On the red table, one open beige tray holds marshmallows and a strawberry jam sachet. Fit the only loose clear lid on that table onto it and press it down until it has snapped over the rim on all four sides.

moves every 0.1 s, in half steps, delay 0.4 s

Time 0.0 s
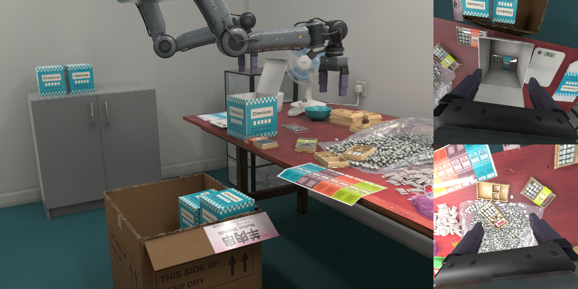C515 R600565647500600500456500590094e511516629 L530554741500600500455500589094e443522734

hold
B500499496
B500496487
B500492475
B500488462
B500484450
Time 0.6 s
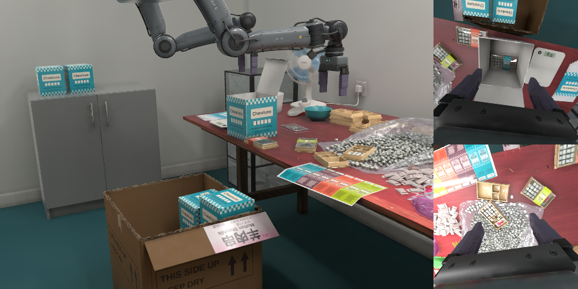C515 R600565647500600500456500590094e511516629 L530554741500600500455500589094e443522733

B500481441
B500479434
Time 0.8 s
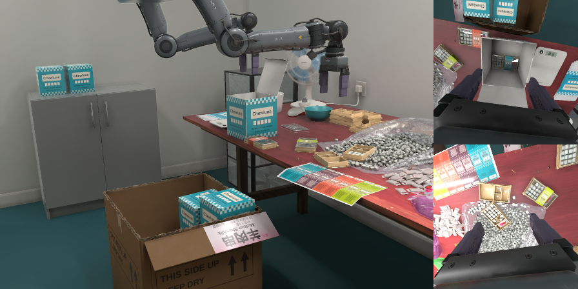C515 R599565643500600500458500591094e511516627 L532554738500600500457500591094e444522733

B500478429
B500477426
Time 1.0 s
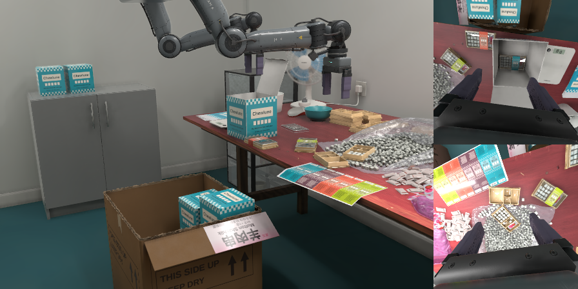C515 R599565629500600500464500593094e509516621 L537554729500600500463500593094e448522730

B500477425
B499477427
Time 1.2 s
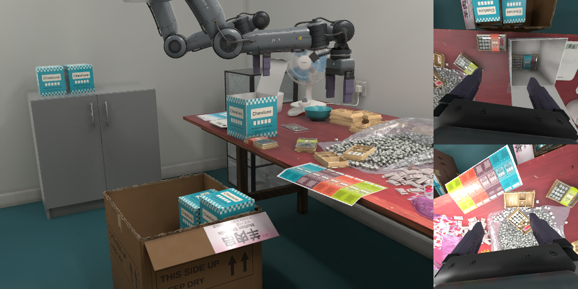C515 R596565610500600500473500596094e506516611 L544554715500600500472500596094e455522725

B499478431
B500480436
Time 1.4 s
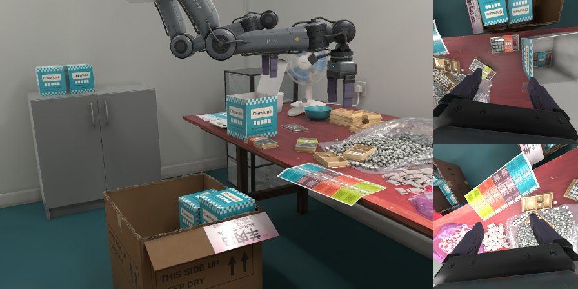C515 R590565588500600500484500599094e502516600 L551554699500600500483500599094e463522719

B500483444
B500486455
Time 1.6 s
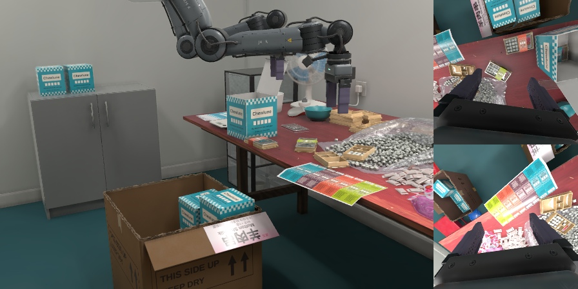C515 R582565566500600500495500600094e495516588 L556554681500600500495500600094e471522711

B500489466
B500493478
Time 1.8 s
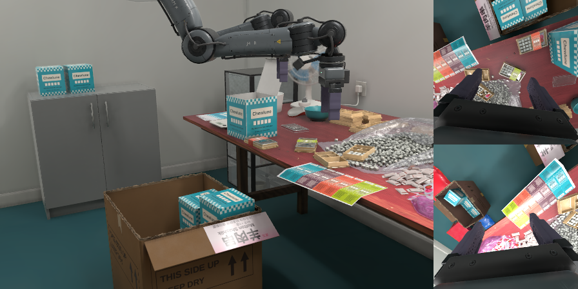C515 R572565547500600500506500600094e488516578 L557554664500600500505500600094e477522702

B501497490
B502499493
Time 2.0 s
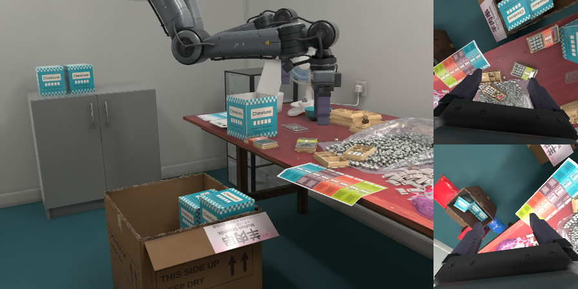C515 R563565533500600500514500599094e481516570 L558554651500600500513500599094e481522695

B504499486
B507497474
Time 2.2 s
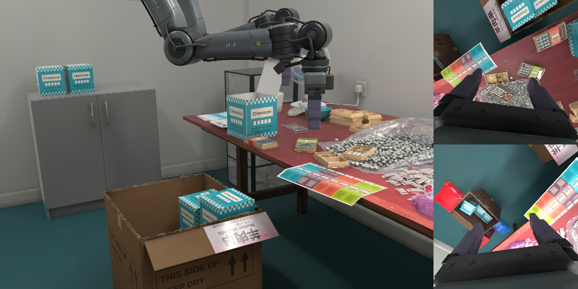C515 R557565526500600500519500598094e476516566 L558554643500600500518500598094e484522690

B511495462
B514494451
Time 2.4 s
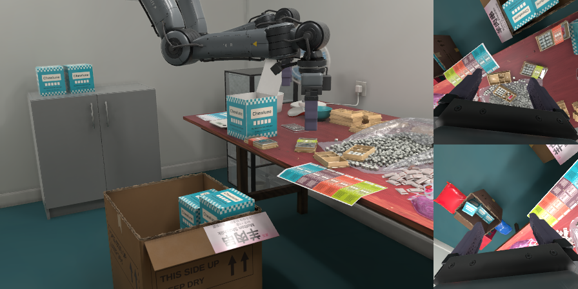C515 R556565524500600500520500598094e475516564 L558554641500600500519500598094e484522689

B516492442
B518491435
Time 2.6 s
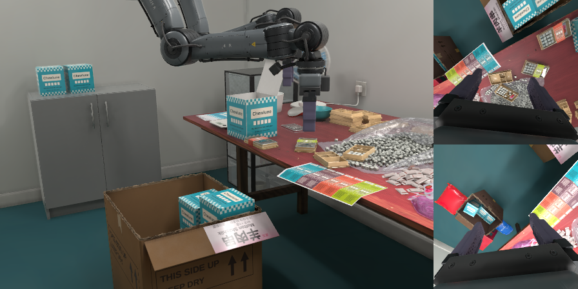C515 R554565521500600500522500597094e474516563 L559554638500600500522500598094e486522688

B520491430
B521490426
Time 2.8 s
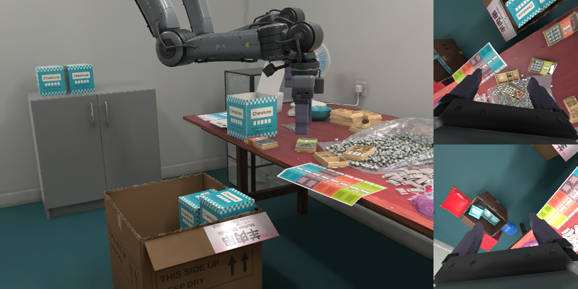C515 R548565512500600500529500596094e472516560 L561554629500600500528500596094e490522684

B521489423
B521489423
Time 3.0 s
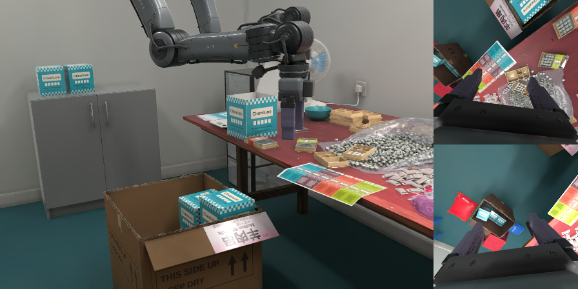C515 R539565501500600500537500593094e467516556 L562554616500600500537500593094e497522677

B520490425
B519491429
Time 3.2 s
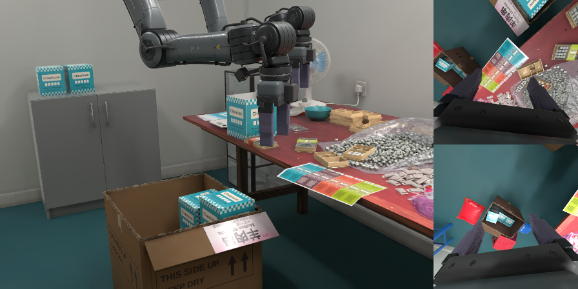C515 R526565488500600500547500588094e462516551 L562554600500600500547500588094e504522668

B518492434
B517492441
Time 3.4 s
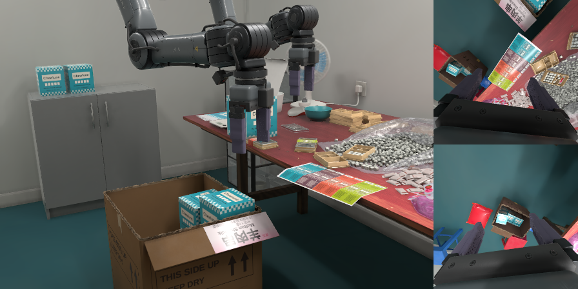C515 R511565476500600500557500582094e455516546 L560554582500600500557500582094e510522658

B514493449
B511495459
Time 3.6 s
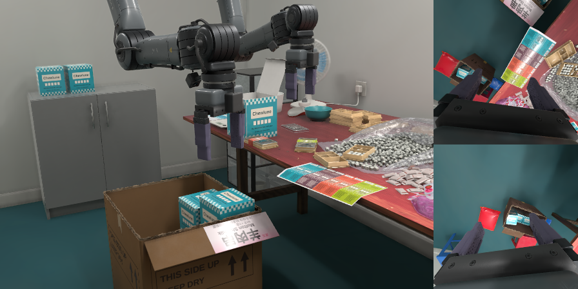C515 R496565466500600500566500575094e447516542 L557554566500600500566500575094e516522647

B508496469
B506498481
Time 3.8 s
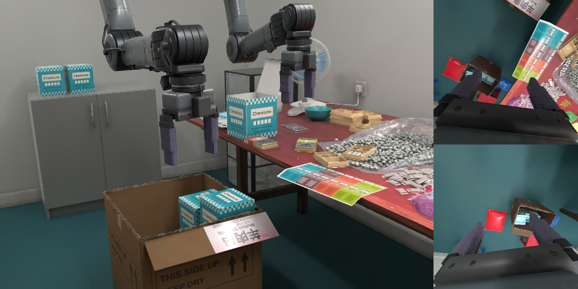C515 R481565459500600500574500568094e441516540 L552554553500600500573500568094e519522637

hold
hold
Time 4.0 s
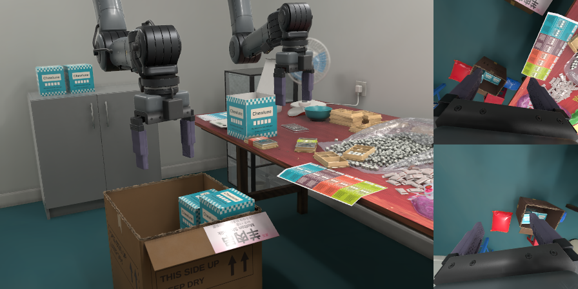C515 R470565454500600500578500562094e435516538 L547554543500600500578500563094e521522628

hold
hold
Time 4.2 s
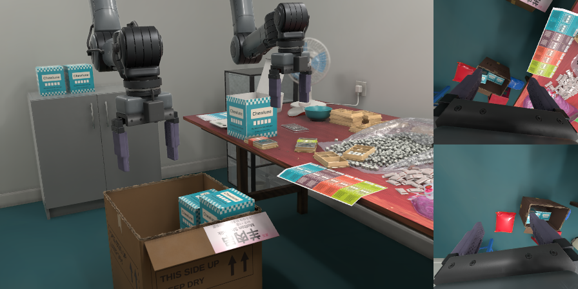C515 R464565453500600500581500559094e431516537 L545554538500600500581500559094e522522623

hold
hold
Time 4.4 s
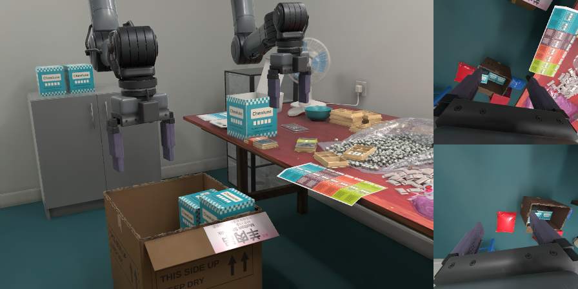C515 R463565452500600500581500558094e431516537 L545554537500600500581500559094e523522621

hold
R500504500 L500504500
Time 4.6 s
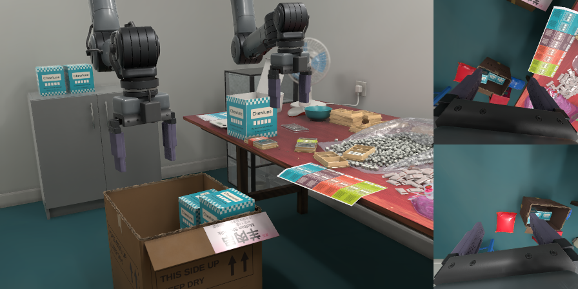C515 R463565453500600500581500558094e431516537 L545554537500600500581500559094e523522622

R500516500e500516500 L500516500e500516500
R500532500e500534500 L500532500e500534500
R501544502e500544500 L499544503e500544500
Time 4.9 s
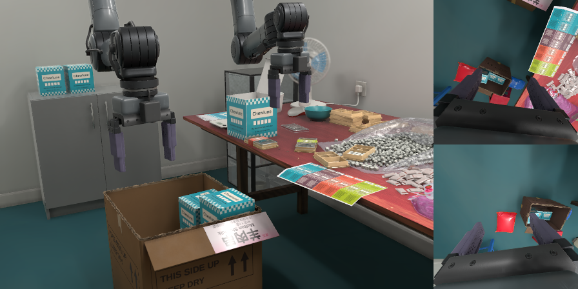C515 R463565453500600500581500558094e431516537 L545554537500600500581500559094e523522622

R500550500e500542500 L500550500e499544503
R500550500e500542500 L500550500e501542502
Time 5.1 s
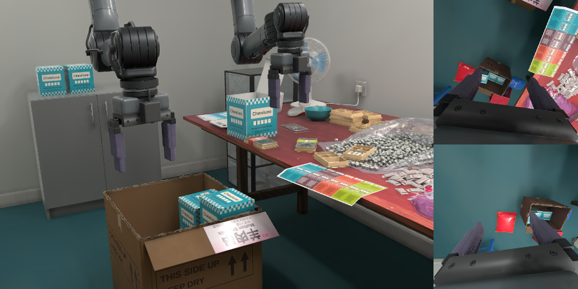C515 R463566453500600500581500558094e431516537 L545554537500600500581500559094e523522622

R500544500e500542500 L500544500e501542502
R500540500e500542500 L500540500e500542500
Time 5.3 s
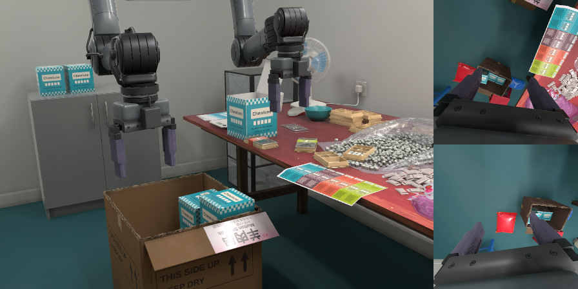C515 R463569453500600500581500558094e431520537 L545558537500600500581500559094e523525622

R499540498e500542500 L500540500e500542500
R500540500e500542500 L500540500e500542500
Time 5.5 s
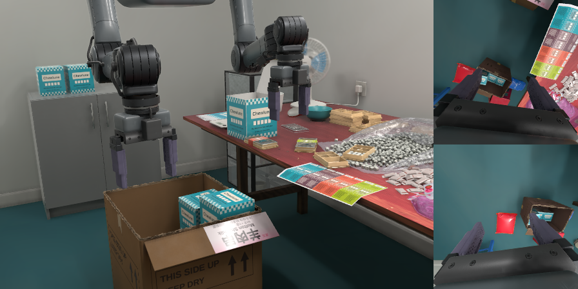C515 R463575453500600500581500558094e431524537 L545564537500600500581500559094e522530622

R500532500e500542500 L500532500e499540498
R500516500e500528500 L500516500e500528496
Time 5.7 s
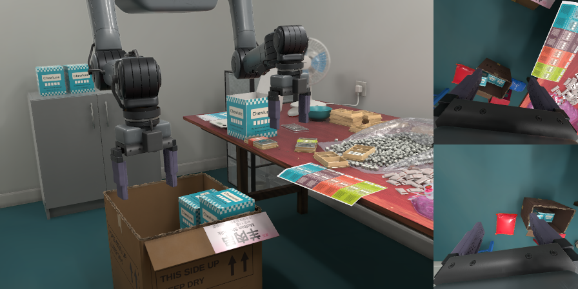C515 R463580453500600500581500558094e431529537 L545569537500600500581500559094e523535622

hold
hold
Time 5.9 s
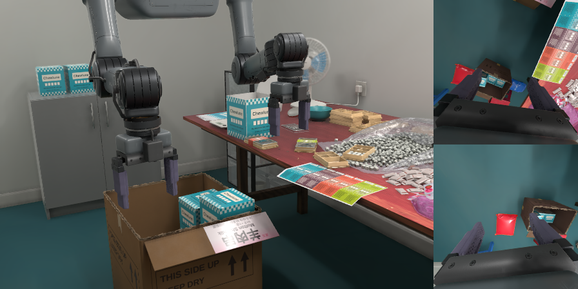C515 R463585453500600500581500558094e431534537 L545573537500600500581500559094e523540622

hold
hold
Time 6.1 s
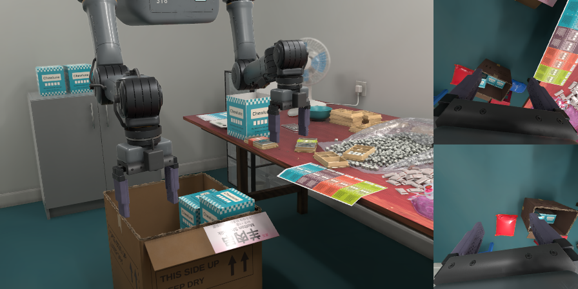C515 R463588453500600500581500558094e431538537 L545577537500600500581500559094e523544622

L507504523500492500500
L515508548500482500500
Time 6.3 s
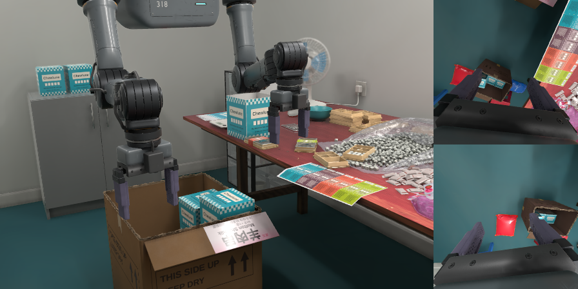C515 R463589453500600500581500558094e431540537 L544577537500600500581500559094e523546622

L525514578500470500500
L532516599500460500500
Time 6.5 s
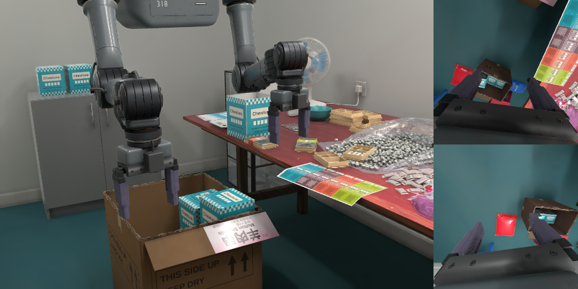C515 R463589452500600500581500558094e431539537 L544577537500600500581500559094e523545622

L534518611500454500500
L534518616500454500500
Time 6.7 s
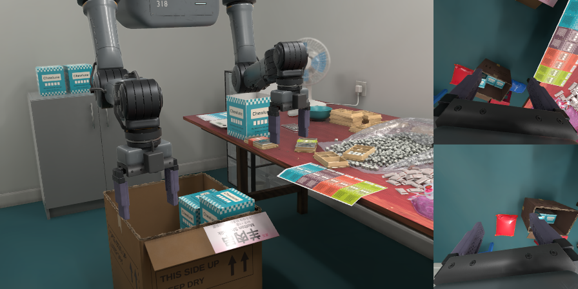C515 R463589452500600500581500558094e431539537 L545578539500600500579500561094e523546623

L534520616500454500500
L536520617502452499500
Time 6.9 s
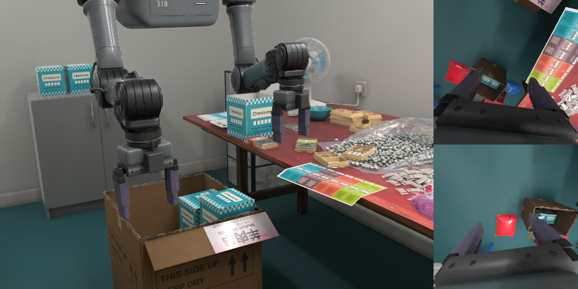C515 R463589452500600500581500558094e431539537 L548579547500600500572500569094e522547631

L536518617502452499500
L536518615500454500500
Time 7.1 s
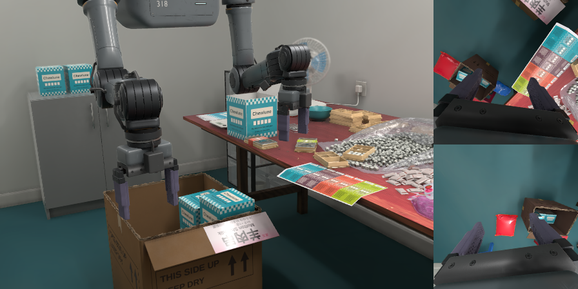C515 R463589453500600500581500558094e431539537 L551581559500600500559500581094e521549641

L536518615500454500500
L534518616503454501500
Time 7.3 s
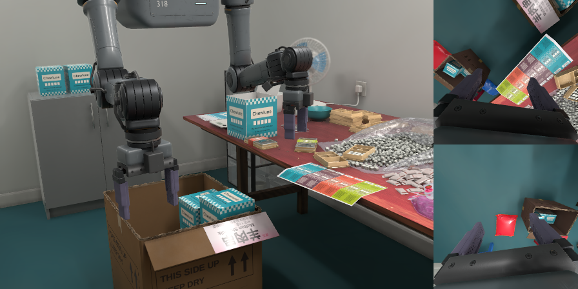C515 R463589453500600500581500558094e431539537 L555583572500600499544501590094e518549652

L536518615502454499500
L536520615500454500500
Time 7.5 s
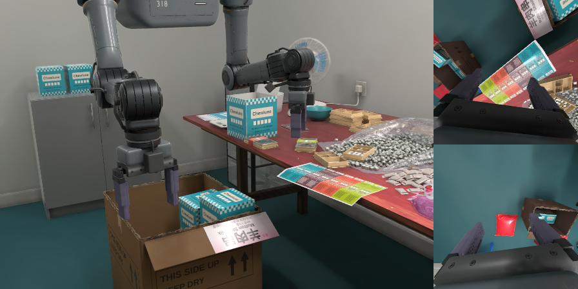C515 R463589453500600500581500558094e431539537 L559585585500600500527500596094e514547661

L536520615500454500500
L536520615502452499500
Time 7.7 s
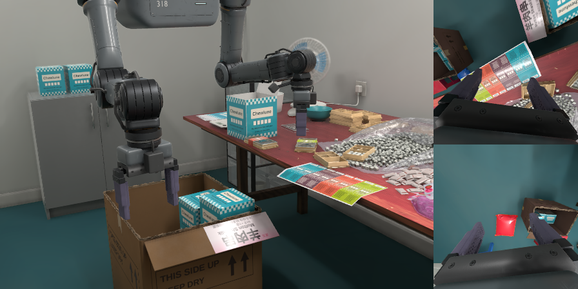C515 R463589453500600500581500558094e431539537 L563587598500600499510501600094e507545667

L538518616502452499500
L538520616500454500500
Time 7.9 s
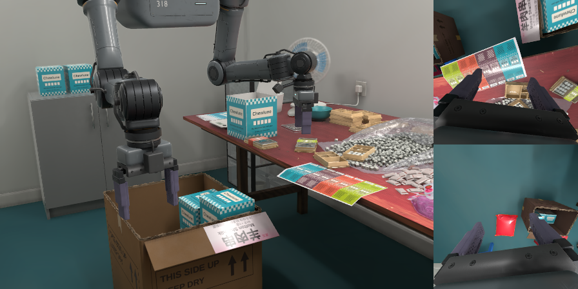C515 R463589453500600500581500558094e431539537 L567588611500600500492500600094e501544669

L535520613500454500500e515512464
L535520613503454501500
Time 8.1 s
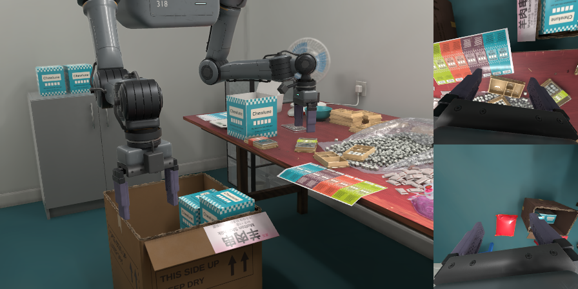C515 R463589453500600500581500558094e431539537 L571591623500600499474501597094e494543667

L538518616503454501500
L539520613500454500500
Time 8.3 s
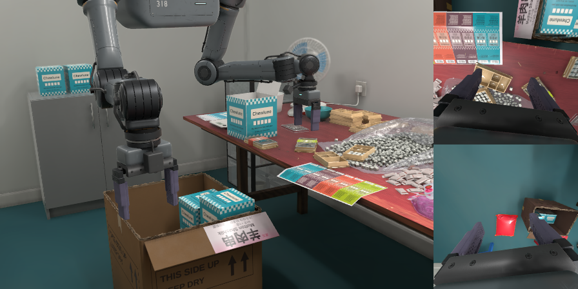C515 R463589453500600500581500558094e431540537 L575592637500600500457500590094e490543662

L539520612500454500500
L537520612500454500500
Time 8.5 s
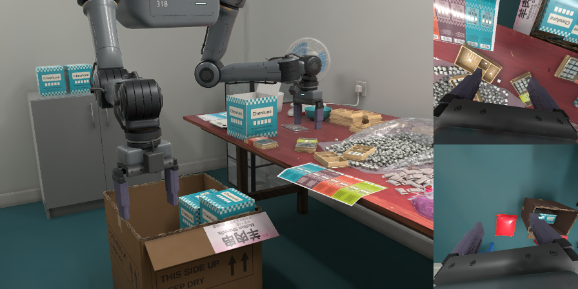C515 R463589452500600500581500558094e431540537 L579594649500600499442501581094e491544657

L538520616502452499500
L538520614502452499500
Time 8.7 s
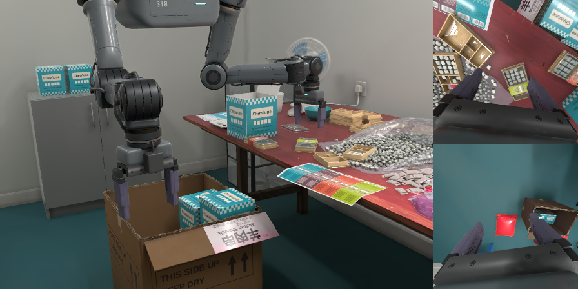C515 R463589453500600500581500558094e431540537 L583596663500600500428500570094e496546655

L537518612500454500500
L533518614500454500494
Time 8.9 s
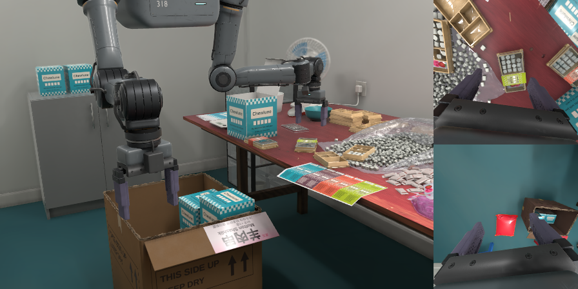C515 R463589452500600500581500558094e431540537 L587598675500600500417500556094e503547653

L526520617500454500500
L515520617500454500500
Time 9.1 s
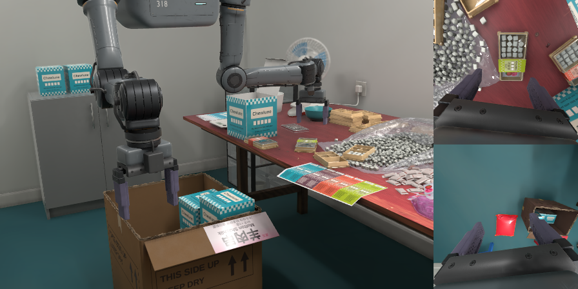C515 R463589453500600500581500558094e431540537 L591600688500600500408500540094e512548653

L502520618500454500500
L490518619501456502500
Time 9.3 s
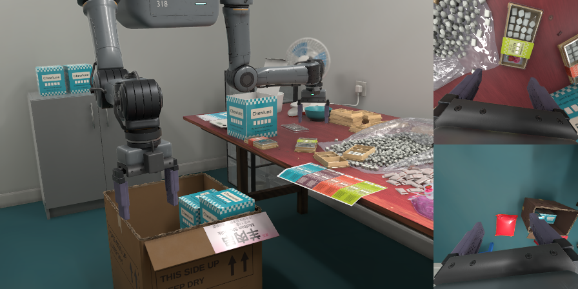C515 R463589453500600500581500558094e431540537 L594602701500600500403500523094e522548655

L477518613501462502500
L468516603500472500500
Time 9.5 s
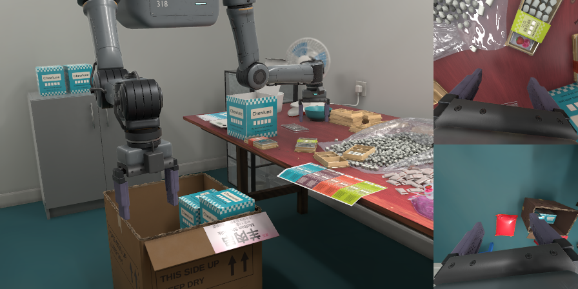C515 R463589453500600500581500558094e431540537 L597604714500600500400500505094e532546659

L469514577500486500500
L478510552
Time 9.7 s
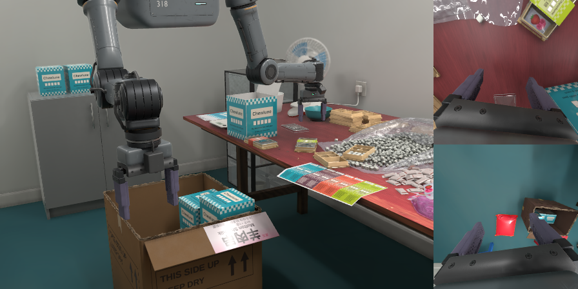C515 R463589453500600500581500558094e431540537 L597606728500600500401500487088e540543664

L490506523
hold
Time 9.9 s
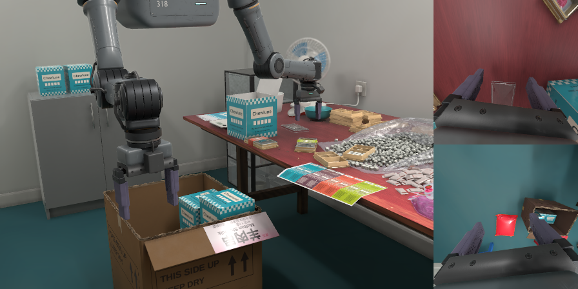C515 R463589453500600500581500558094e431540537 L594608741500600500404500472088e546539671

L501502497
hold
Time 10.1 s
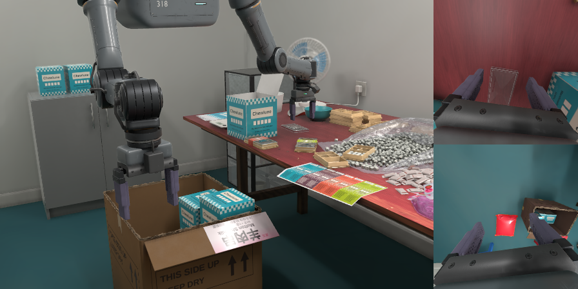C515 R463589453500600500581500558094e431540537 L591609750500600500406500466088e549536676

hold
hold
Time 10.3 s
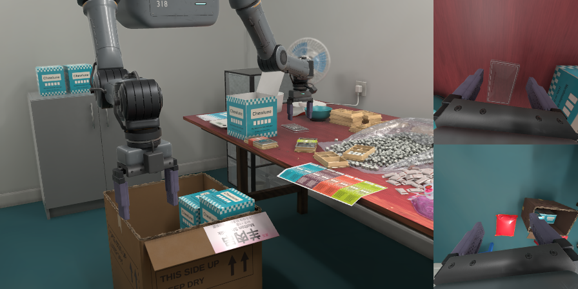C515 R463589453500600500581500558094e431540537 L589610754500600500406499466088e550535679

L501516508
L500536515
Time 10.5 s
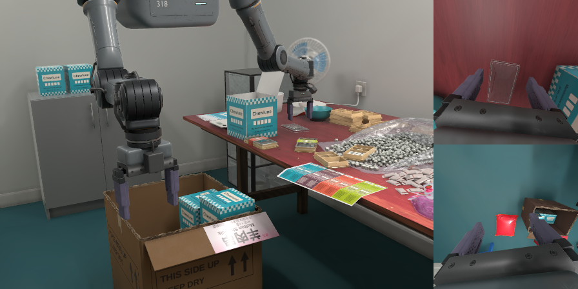C515 R463589452500600500581500558094e431540537 L589610753500600500406500466088e550535679

L498548516501500497500
L498554512
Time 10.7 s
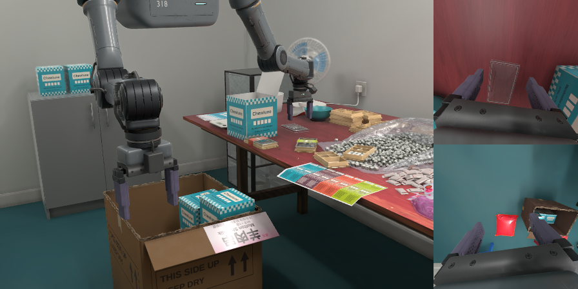C515 R463589453500600500581500558094e431540537 L589610753500600500406500466088e550535679

L500546504
L501528502
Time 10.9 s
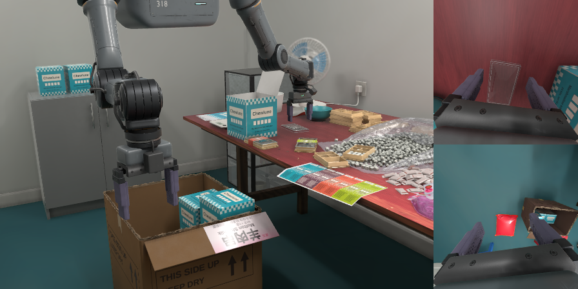C515 R463589452500600500581500558094e431540537 L589612755500600500406500466088e550534679

L501512502
L500504500
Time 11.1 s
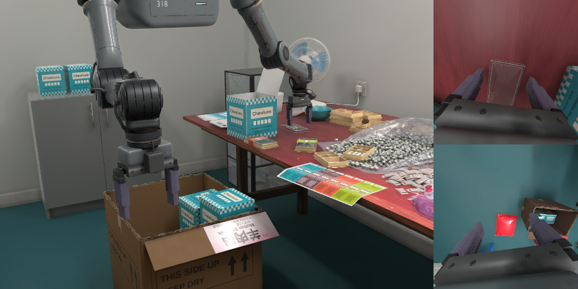C515 R463589453500600500581500558094e431540537 L589618756500600500406500466088e552532682

hold
L500500500500500500485
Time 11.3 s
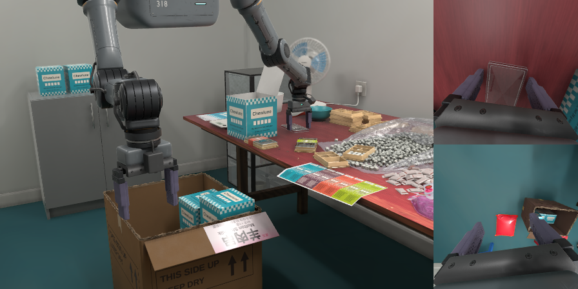C515 R463589453500600500581500558094e431540537 L589623757500600500406500466088e553530684

L500500500
hold
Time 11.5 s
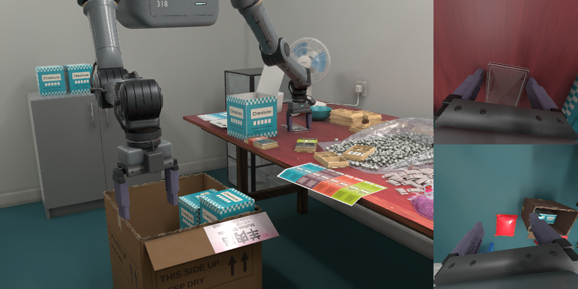C515 R463589453500600500581500558094e431540537 L589624757501600500406501466088e553529685

hold
hold
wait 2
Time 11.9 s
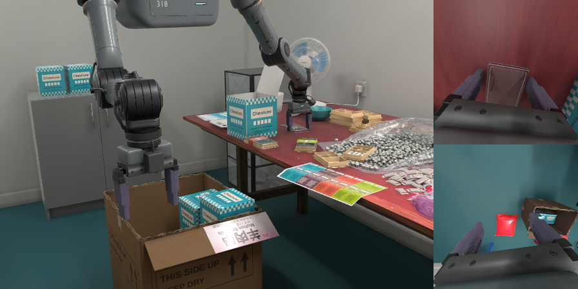C515 R463589453500600500581500558094e431540537 L589624757501600500406501466088e553529685

hold
L500480496500500500496
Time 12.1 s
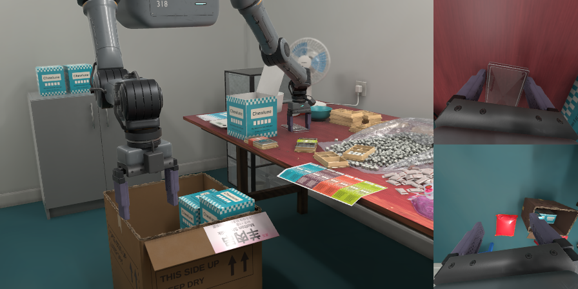C515 R463589453500600500581500558094e431540537 L589624757501600500406501466076e553529685

L506460487
L517452461
L527452433
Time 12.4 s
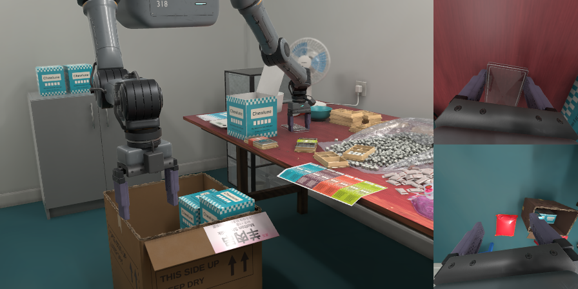C515 R463589453500600500581500558094e431540537 L589624757501600500406501466076e553529685

L534460413500510500500
L537468405500518500500
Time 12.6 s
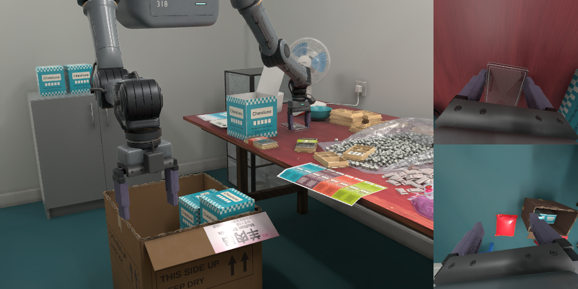C515 R463589453500600500581500558094e431540537 L589620756501600501406501466076e553530684

L534474402499524498500
L529478402498526496500
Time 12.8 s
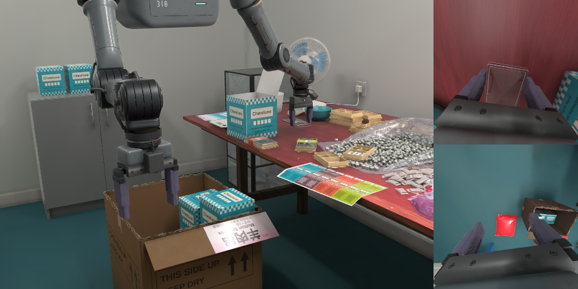C515 R463589453500600500581500558094e431540537 L591615751501600501406501466076e552534679

L526484399499528498500
L523490396499528498500
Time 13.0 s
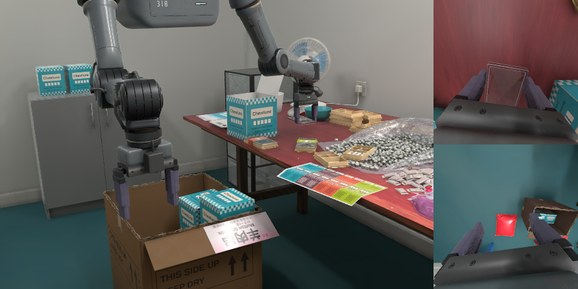C515 R463589453500600500581500558094e431540537 L595611741501600501404501471076e550538671

L519492397501526497500
L514494397500526496500
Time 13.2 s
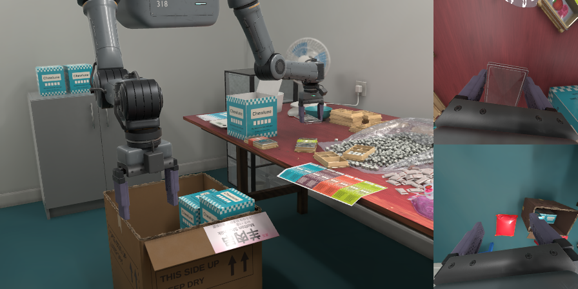C515 R463589453500600500581500558094e431540537 L599608731502600501402502480076e546541665

L514496397498528496500
L514496397499528498500
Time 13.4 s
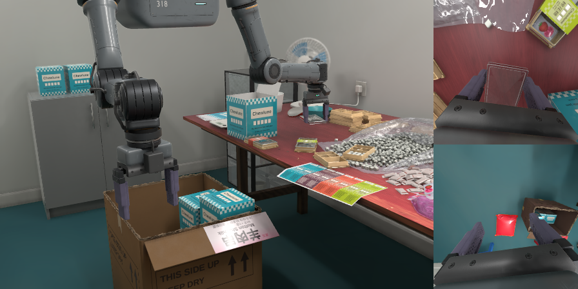C515 R463589453500600500581500558094e431540537 L602606719503600501401503490076e541544660

L515494399501526497500
L515496399501526497500
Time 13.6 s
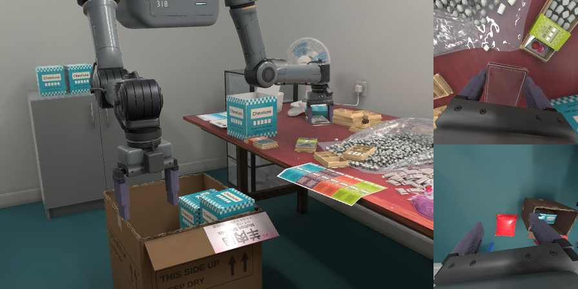C515 R463589453500600500581500558094e431540537 L604605708504600501400504500076e536546655

L514496397501526497500
L514496397498526496500
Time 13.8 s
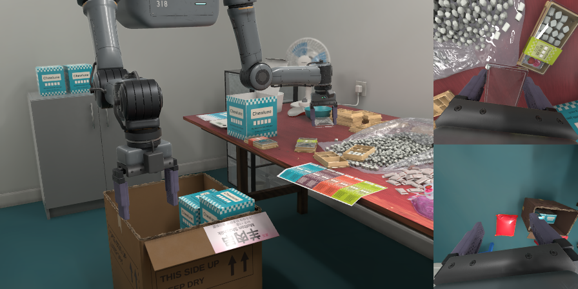C515 R463589452500600500581500558094e431540537 L605605697506600501401506511076e532547651

L515496399498528496500
L516496396501528497500
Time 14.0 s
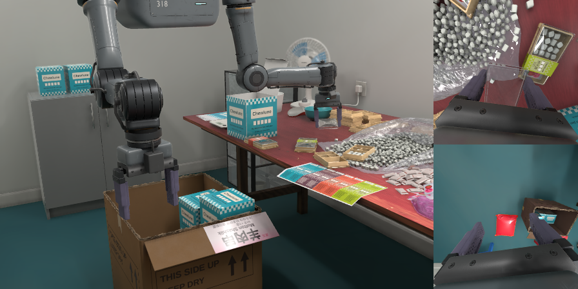C515 R463589453500600500581500558094e431540537 L607604685507600501402506521076e528548649

L517498398501526497500
L517500398500526496500
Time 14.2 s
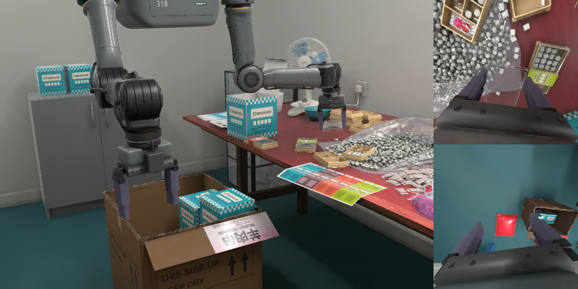C515 R463589453500600500581500558094e431540537 L608604674508600501405507530076e525548647

L518504400498526496500
L517506403499522498500
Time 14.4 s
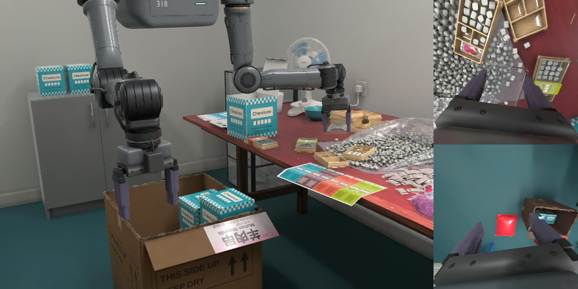C515 R463589453500600500581500558094e431540537 L610604663509600500409508541076e523549645

L514506423500512500500
L511506448500504500500
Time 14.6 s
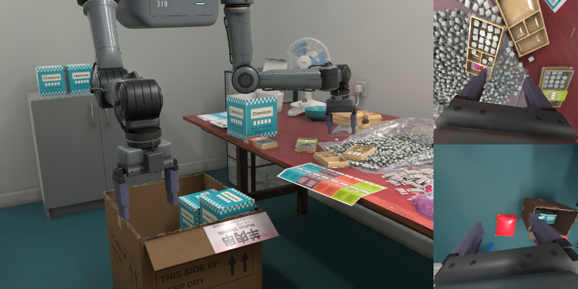C515 R463589453500600500581500558094e431540537 L612604651510600499414509549076e522549645

L505504476
L501502493
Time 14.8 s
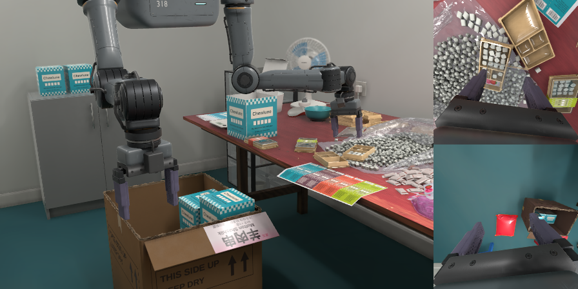C515 R463589453500600500581500558094e431540537 L614604640511599498419510557076e523549642

hold
hold
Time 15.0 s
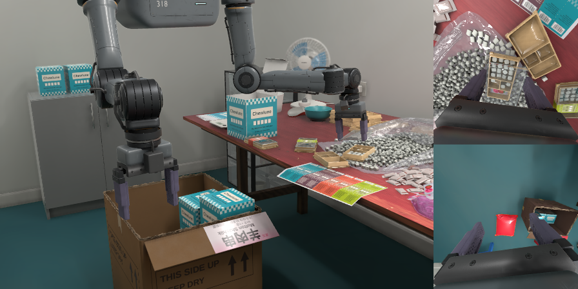C515 R463589452500600500581500558094e431540537 L615605633511599498421509560076e525548641

hold
hold
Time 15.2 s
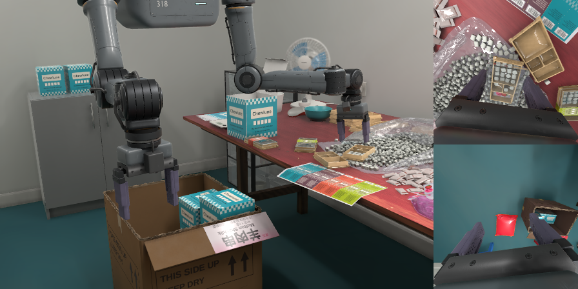C515 R463589452500600500581500558094e431540537 L616605630511599498421510560076e526548639

L502512504
L502524506499500498500
L501528502
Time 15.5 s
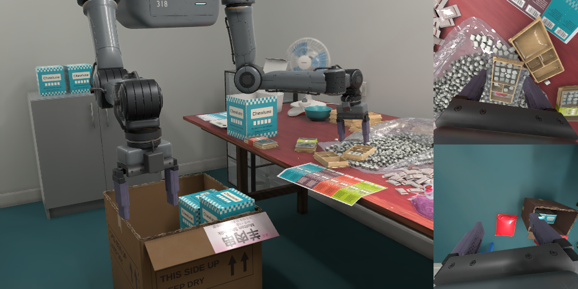C515 R463589453500600500581500558094e431540537 L616605631511599498421510560076e526548639

L500528500
L502524499
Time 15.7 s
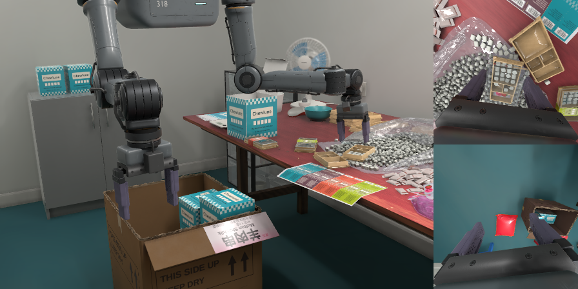C515 R463589453500600500581500558094e431540537 L616606631511599498421510560076e526548639

L502520499
L500516500
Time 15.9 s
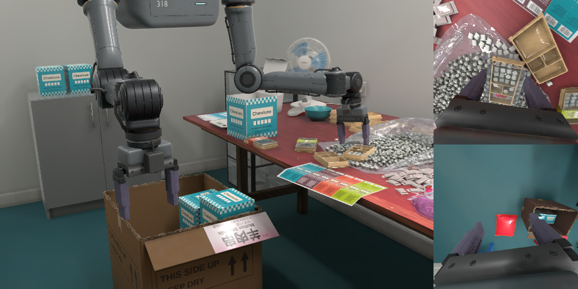C515 R463589453500600500581500558094e431540537 L616609631511599497421511560076e525548636

L500512500
L505508502
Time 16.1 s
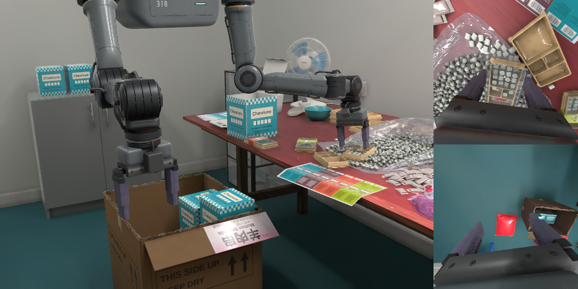C515 R463589453500600500581500558094e431540537 L616612631511599497421511560076e525548633

L510502503
L509502501502500506500
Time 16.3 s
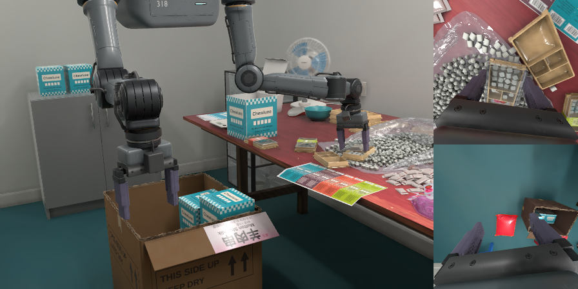C515 R463589453500600500581500558094e431540537 L617614631512599498421511560076e525547631

L504506500503500512500
L503508501502500514500
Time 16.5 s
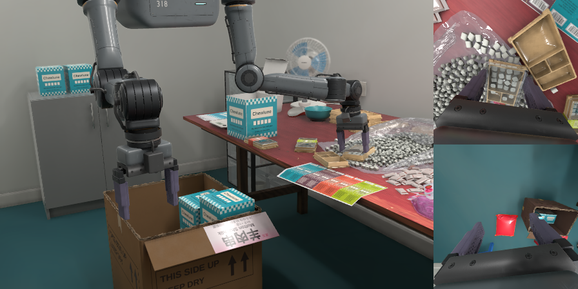C515 R463589453500600500581500558094e431540537 L617615631511599497421511560076e525547630

L500508500501498513500
L500504500501498508500
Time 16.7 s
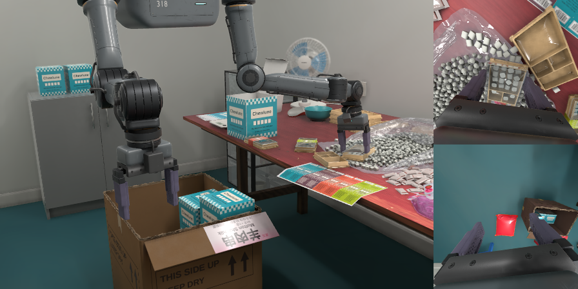C515 R463589453500600500581500558094e431540537 L618615632511599498421510560076e526547630

hold
hold
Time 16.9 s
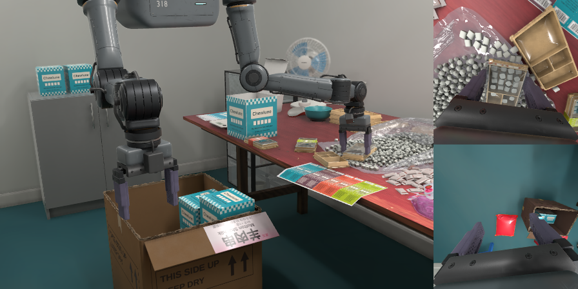C515 R463589453500600500581500558094e431540537 L618616632506600499421505560076e529547632

hold
hold
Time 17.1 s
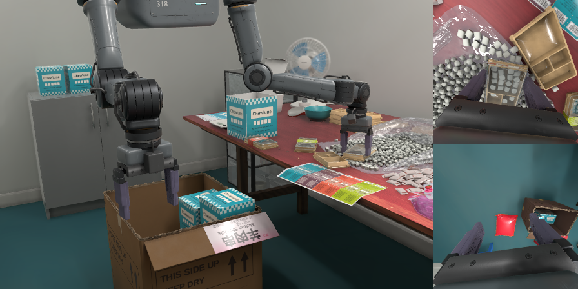C515 R463589453500600500581500558094e431540537 L618617632502600499420502560076e532547634

hold
hold
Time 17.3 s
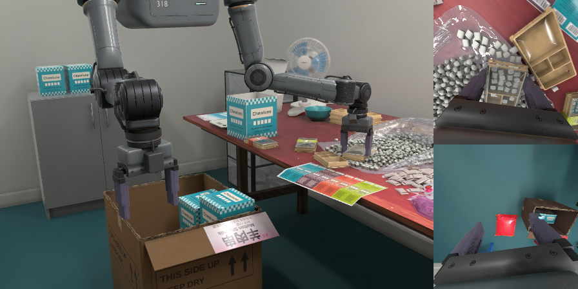C515 R463589453500600500581500558094e431540537 L618617632501600499420501560076e533546634

L500500500500500500510
L500500500500500500509
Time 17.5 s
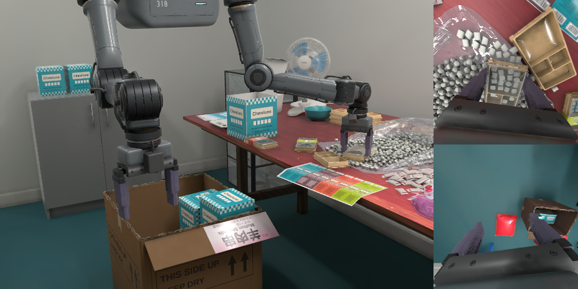C515 R463589453500600500581500558094e431540537 L618617632501600499420501560076e533546634

hold
hold
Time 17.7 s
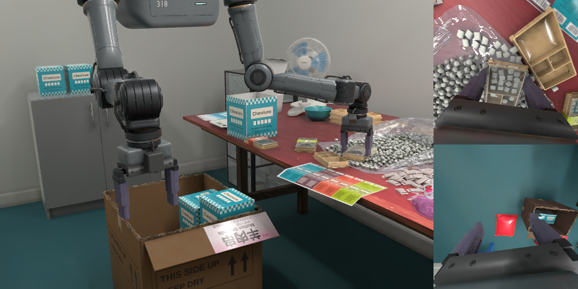C515 R463589453500600500581500558094e431540537 L618617632501600499420501560076e533546634

hold
hold
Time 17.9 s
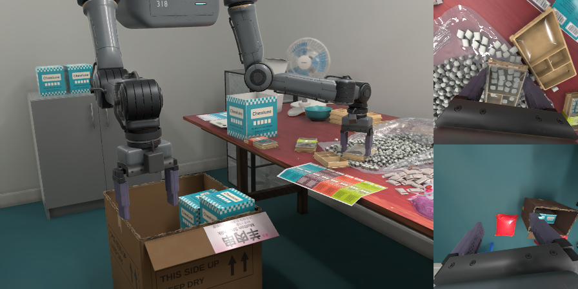C515 R463589453500600500581500558094e431540537 L618617632501600499420501560076e533546634

L500492500
L498480501
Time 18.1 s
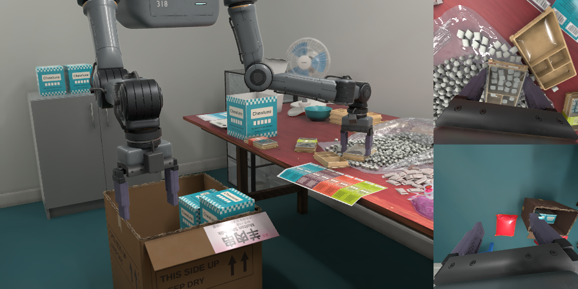C515 R463589453500600500581500558094e431540537 L618617632501600499420501560079e533546634

L502474506501500502500
L510480515
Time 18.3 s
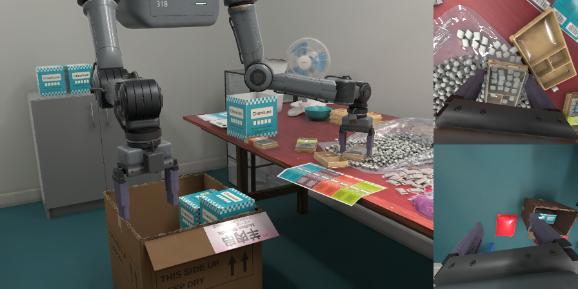C515 R463589453500600500581500558094e431540537 L618617632501600499420501560085e533546634

L518490523500498500468
L523498530
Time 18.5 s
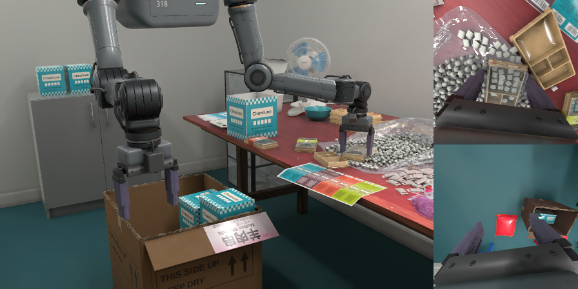C515 R463589453500600500581500558094e431540537 L618616632501600499420501560085e533547634

L520504529500500500500
L516508524
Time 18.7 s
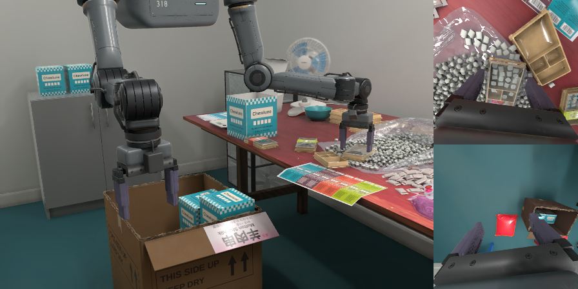C515 R463589453500600500581500558094e431540537 L618613632500600500420500560085e534547637

L510510513
L504512505
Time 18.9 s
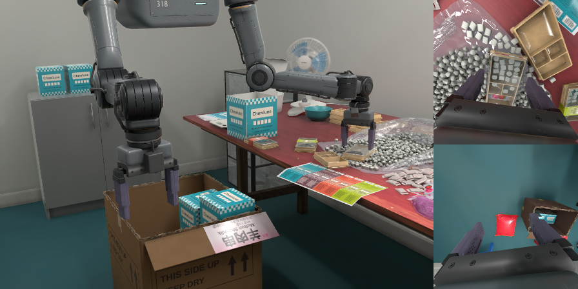C515 R463589453500600500581500558094e431540537 L621612635501600500419501559085e535547638

L500514500
L497514499
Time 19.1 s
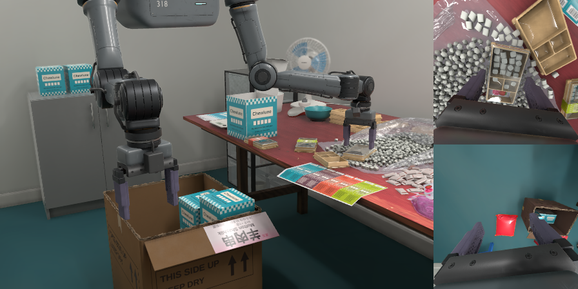C515 R463589453500600500581500558094e431540537 L623613639500600500419500559072e537546638

L496514500
L491520499
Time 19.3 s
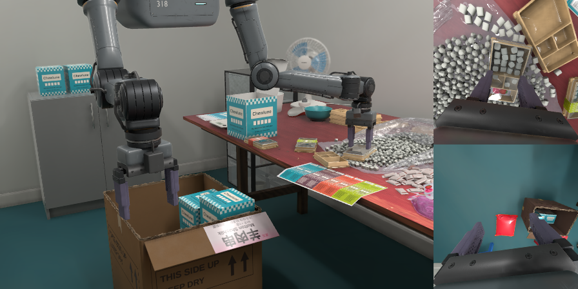C515 R463589453500600500581500558094e431540537 L624614640500600500419501559053e539546637

L490520497
hold
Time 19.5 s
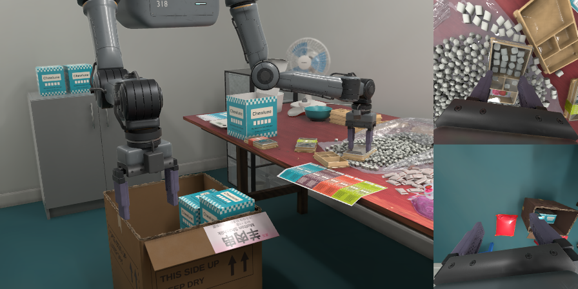C515 R463589453500600500581500558094e431540537 L624615640500600500419500559053e539546636

hold
hold
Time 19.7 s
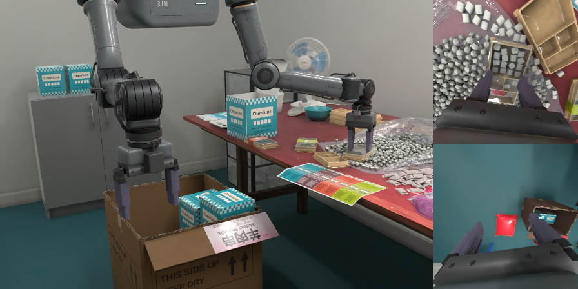C515 R463589453500600500581500558094e431539537 L624615640501600500419501559053e539545636

L496510500
L498496501500500500540
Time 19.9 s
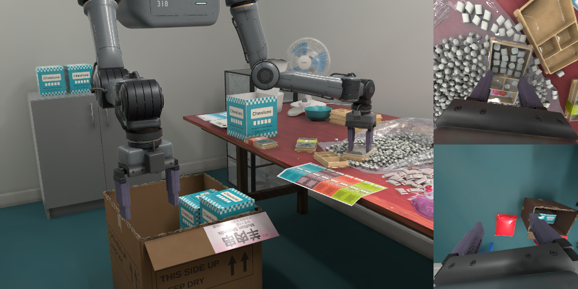C515 R464589453500600500581500558094e431539537 L624615640501600500419501559053e538545636

L500472500500500500540
L503446501500500500540
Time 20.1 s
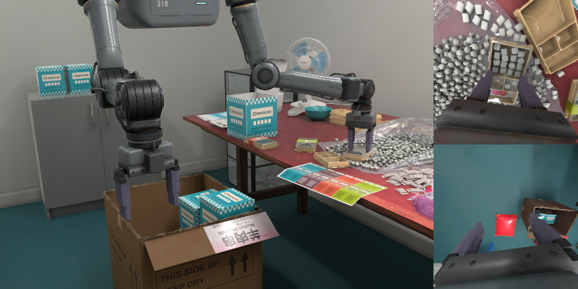C515 R464589453500600500581500558094e431539537 L624615640501600500419501559053e538546636

L503430503500500500540
L501426502498500501540
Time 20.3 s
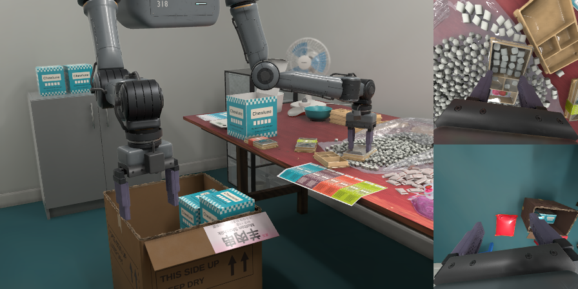C515 R463589453500600500581500558094e431540537 L624615640500600500420500559053e539546636

L497440499498500501533
L499458498
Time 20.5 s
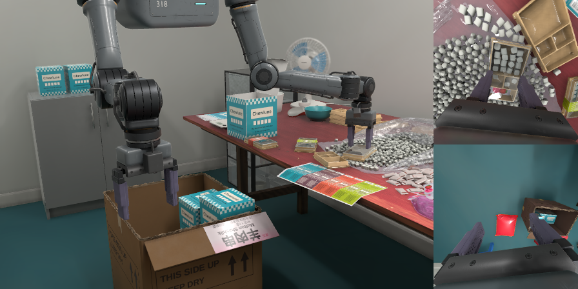C515 R463589452500600500581500558094e431540537 L624611640500600500420500559053e539546638

L499478498
hold
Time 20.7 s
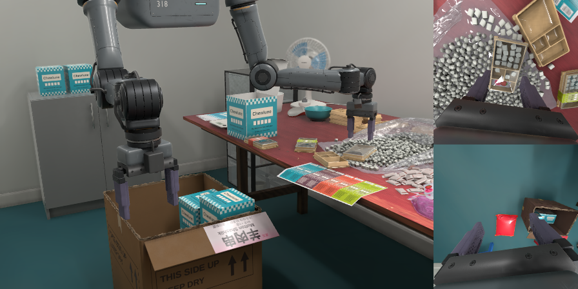C515 R463589453500600500581500558094e431540537 L624603640501600500420500559068e539546643

hold
hold
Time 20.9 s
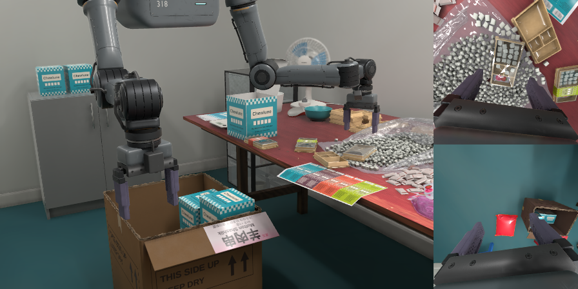C515 R463589453500600500581500558094e431540537 L624597640501600500420501559093e539546649

hold
hold
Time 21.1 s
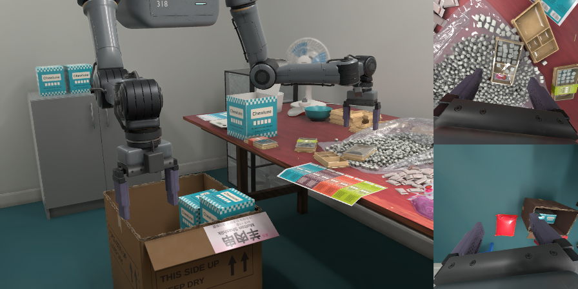C515 R463589453500600500581500558094e431540537 L624595640500600500419500559094e540546651

hold
hold
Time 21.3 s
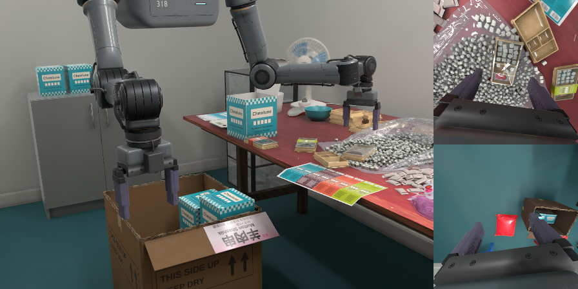C515 R463589453500600500581500558094e431540537 L624595640500600500419500559094e540546651

hold
hold
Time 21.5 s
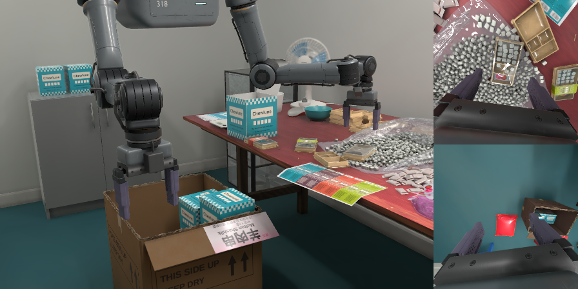C515 R463589453500600500581500558094e431540537 L624595640500600500419500559094e540546651

hold
hold
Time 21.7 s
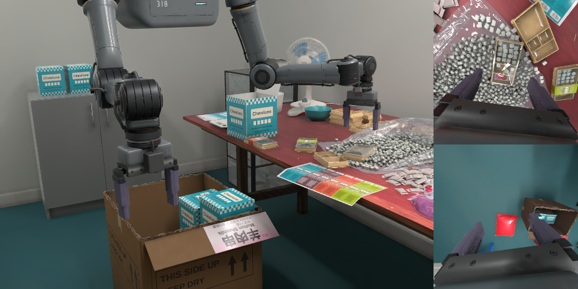C515 R463589453500600500581500558094e431540537 L624595640500600500419500559094e540546651

hold
hold
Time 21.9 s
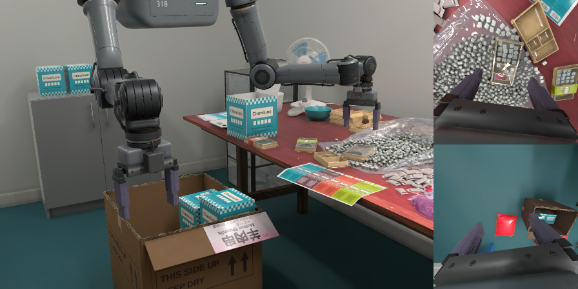C515 R463589453500600500581500558094e431540537 L624595640500600500420500559094e540546651

done
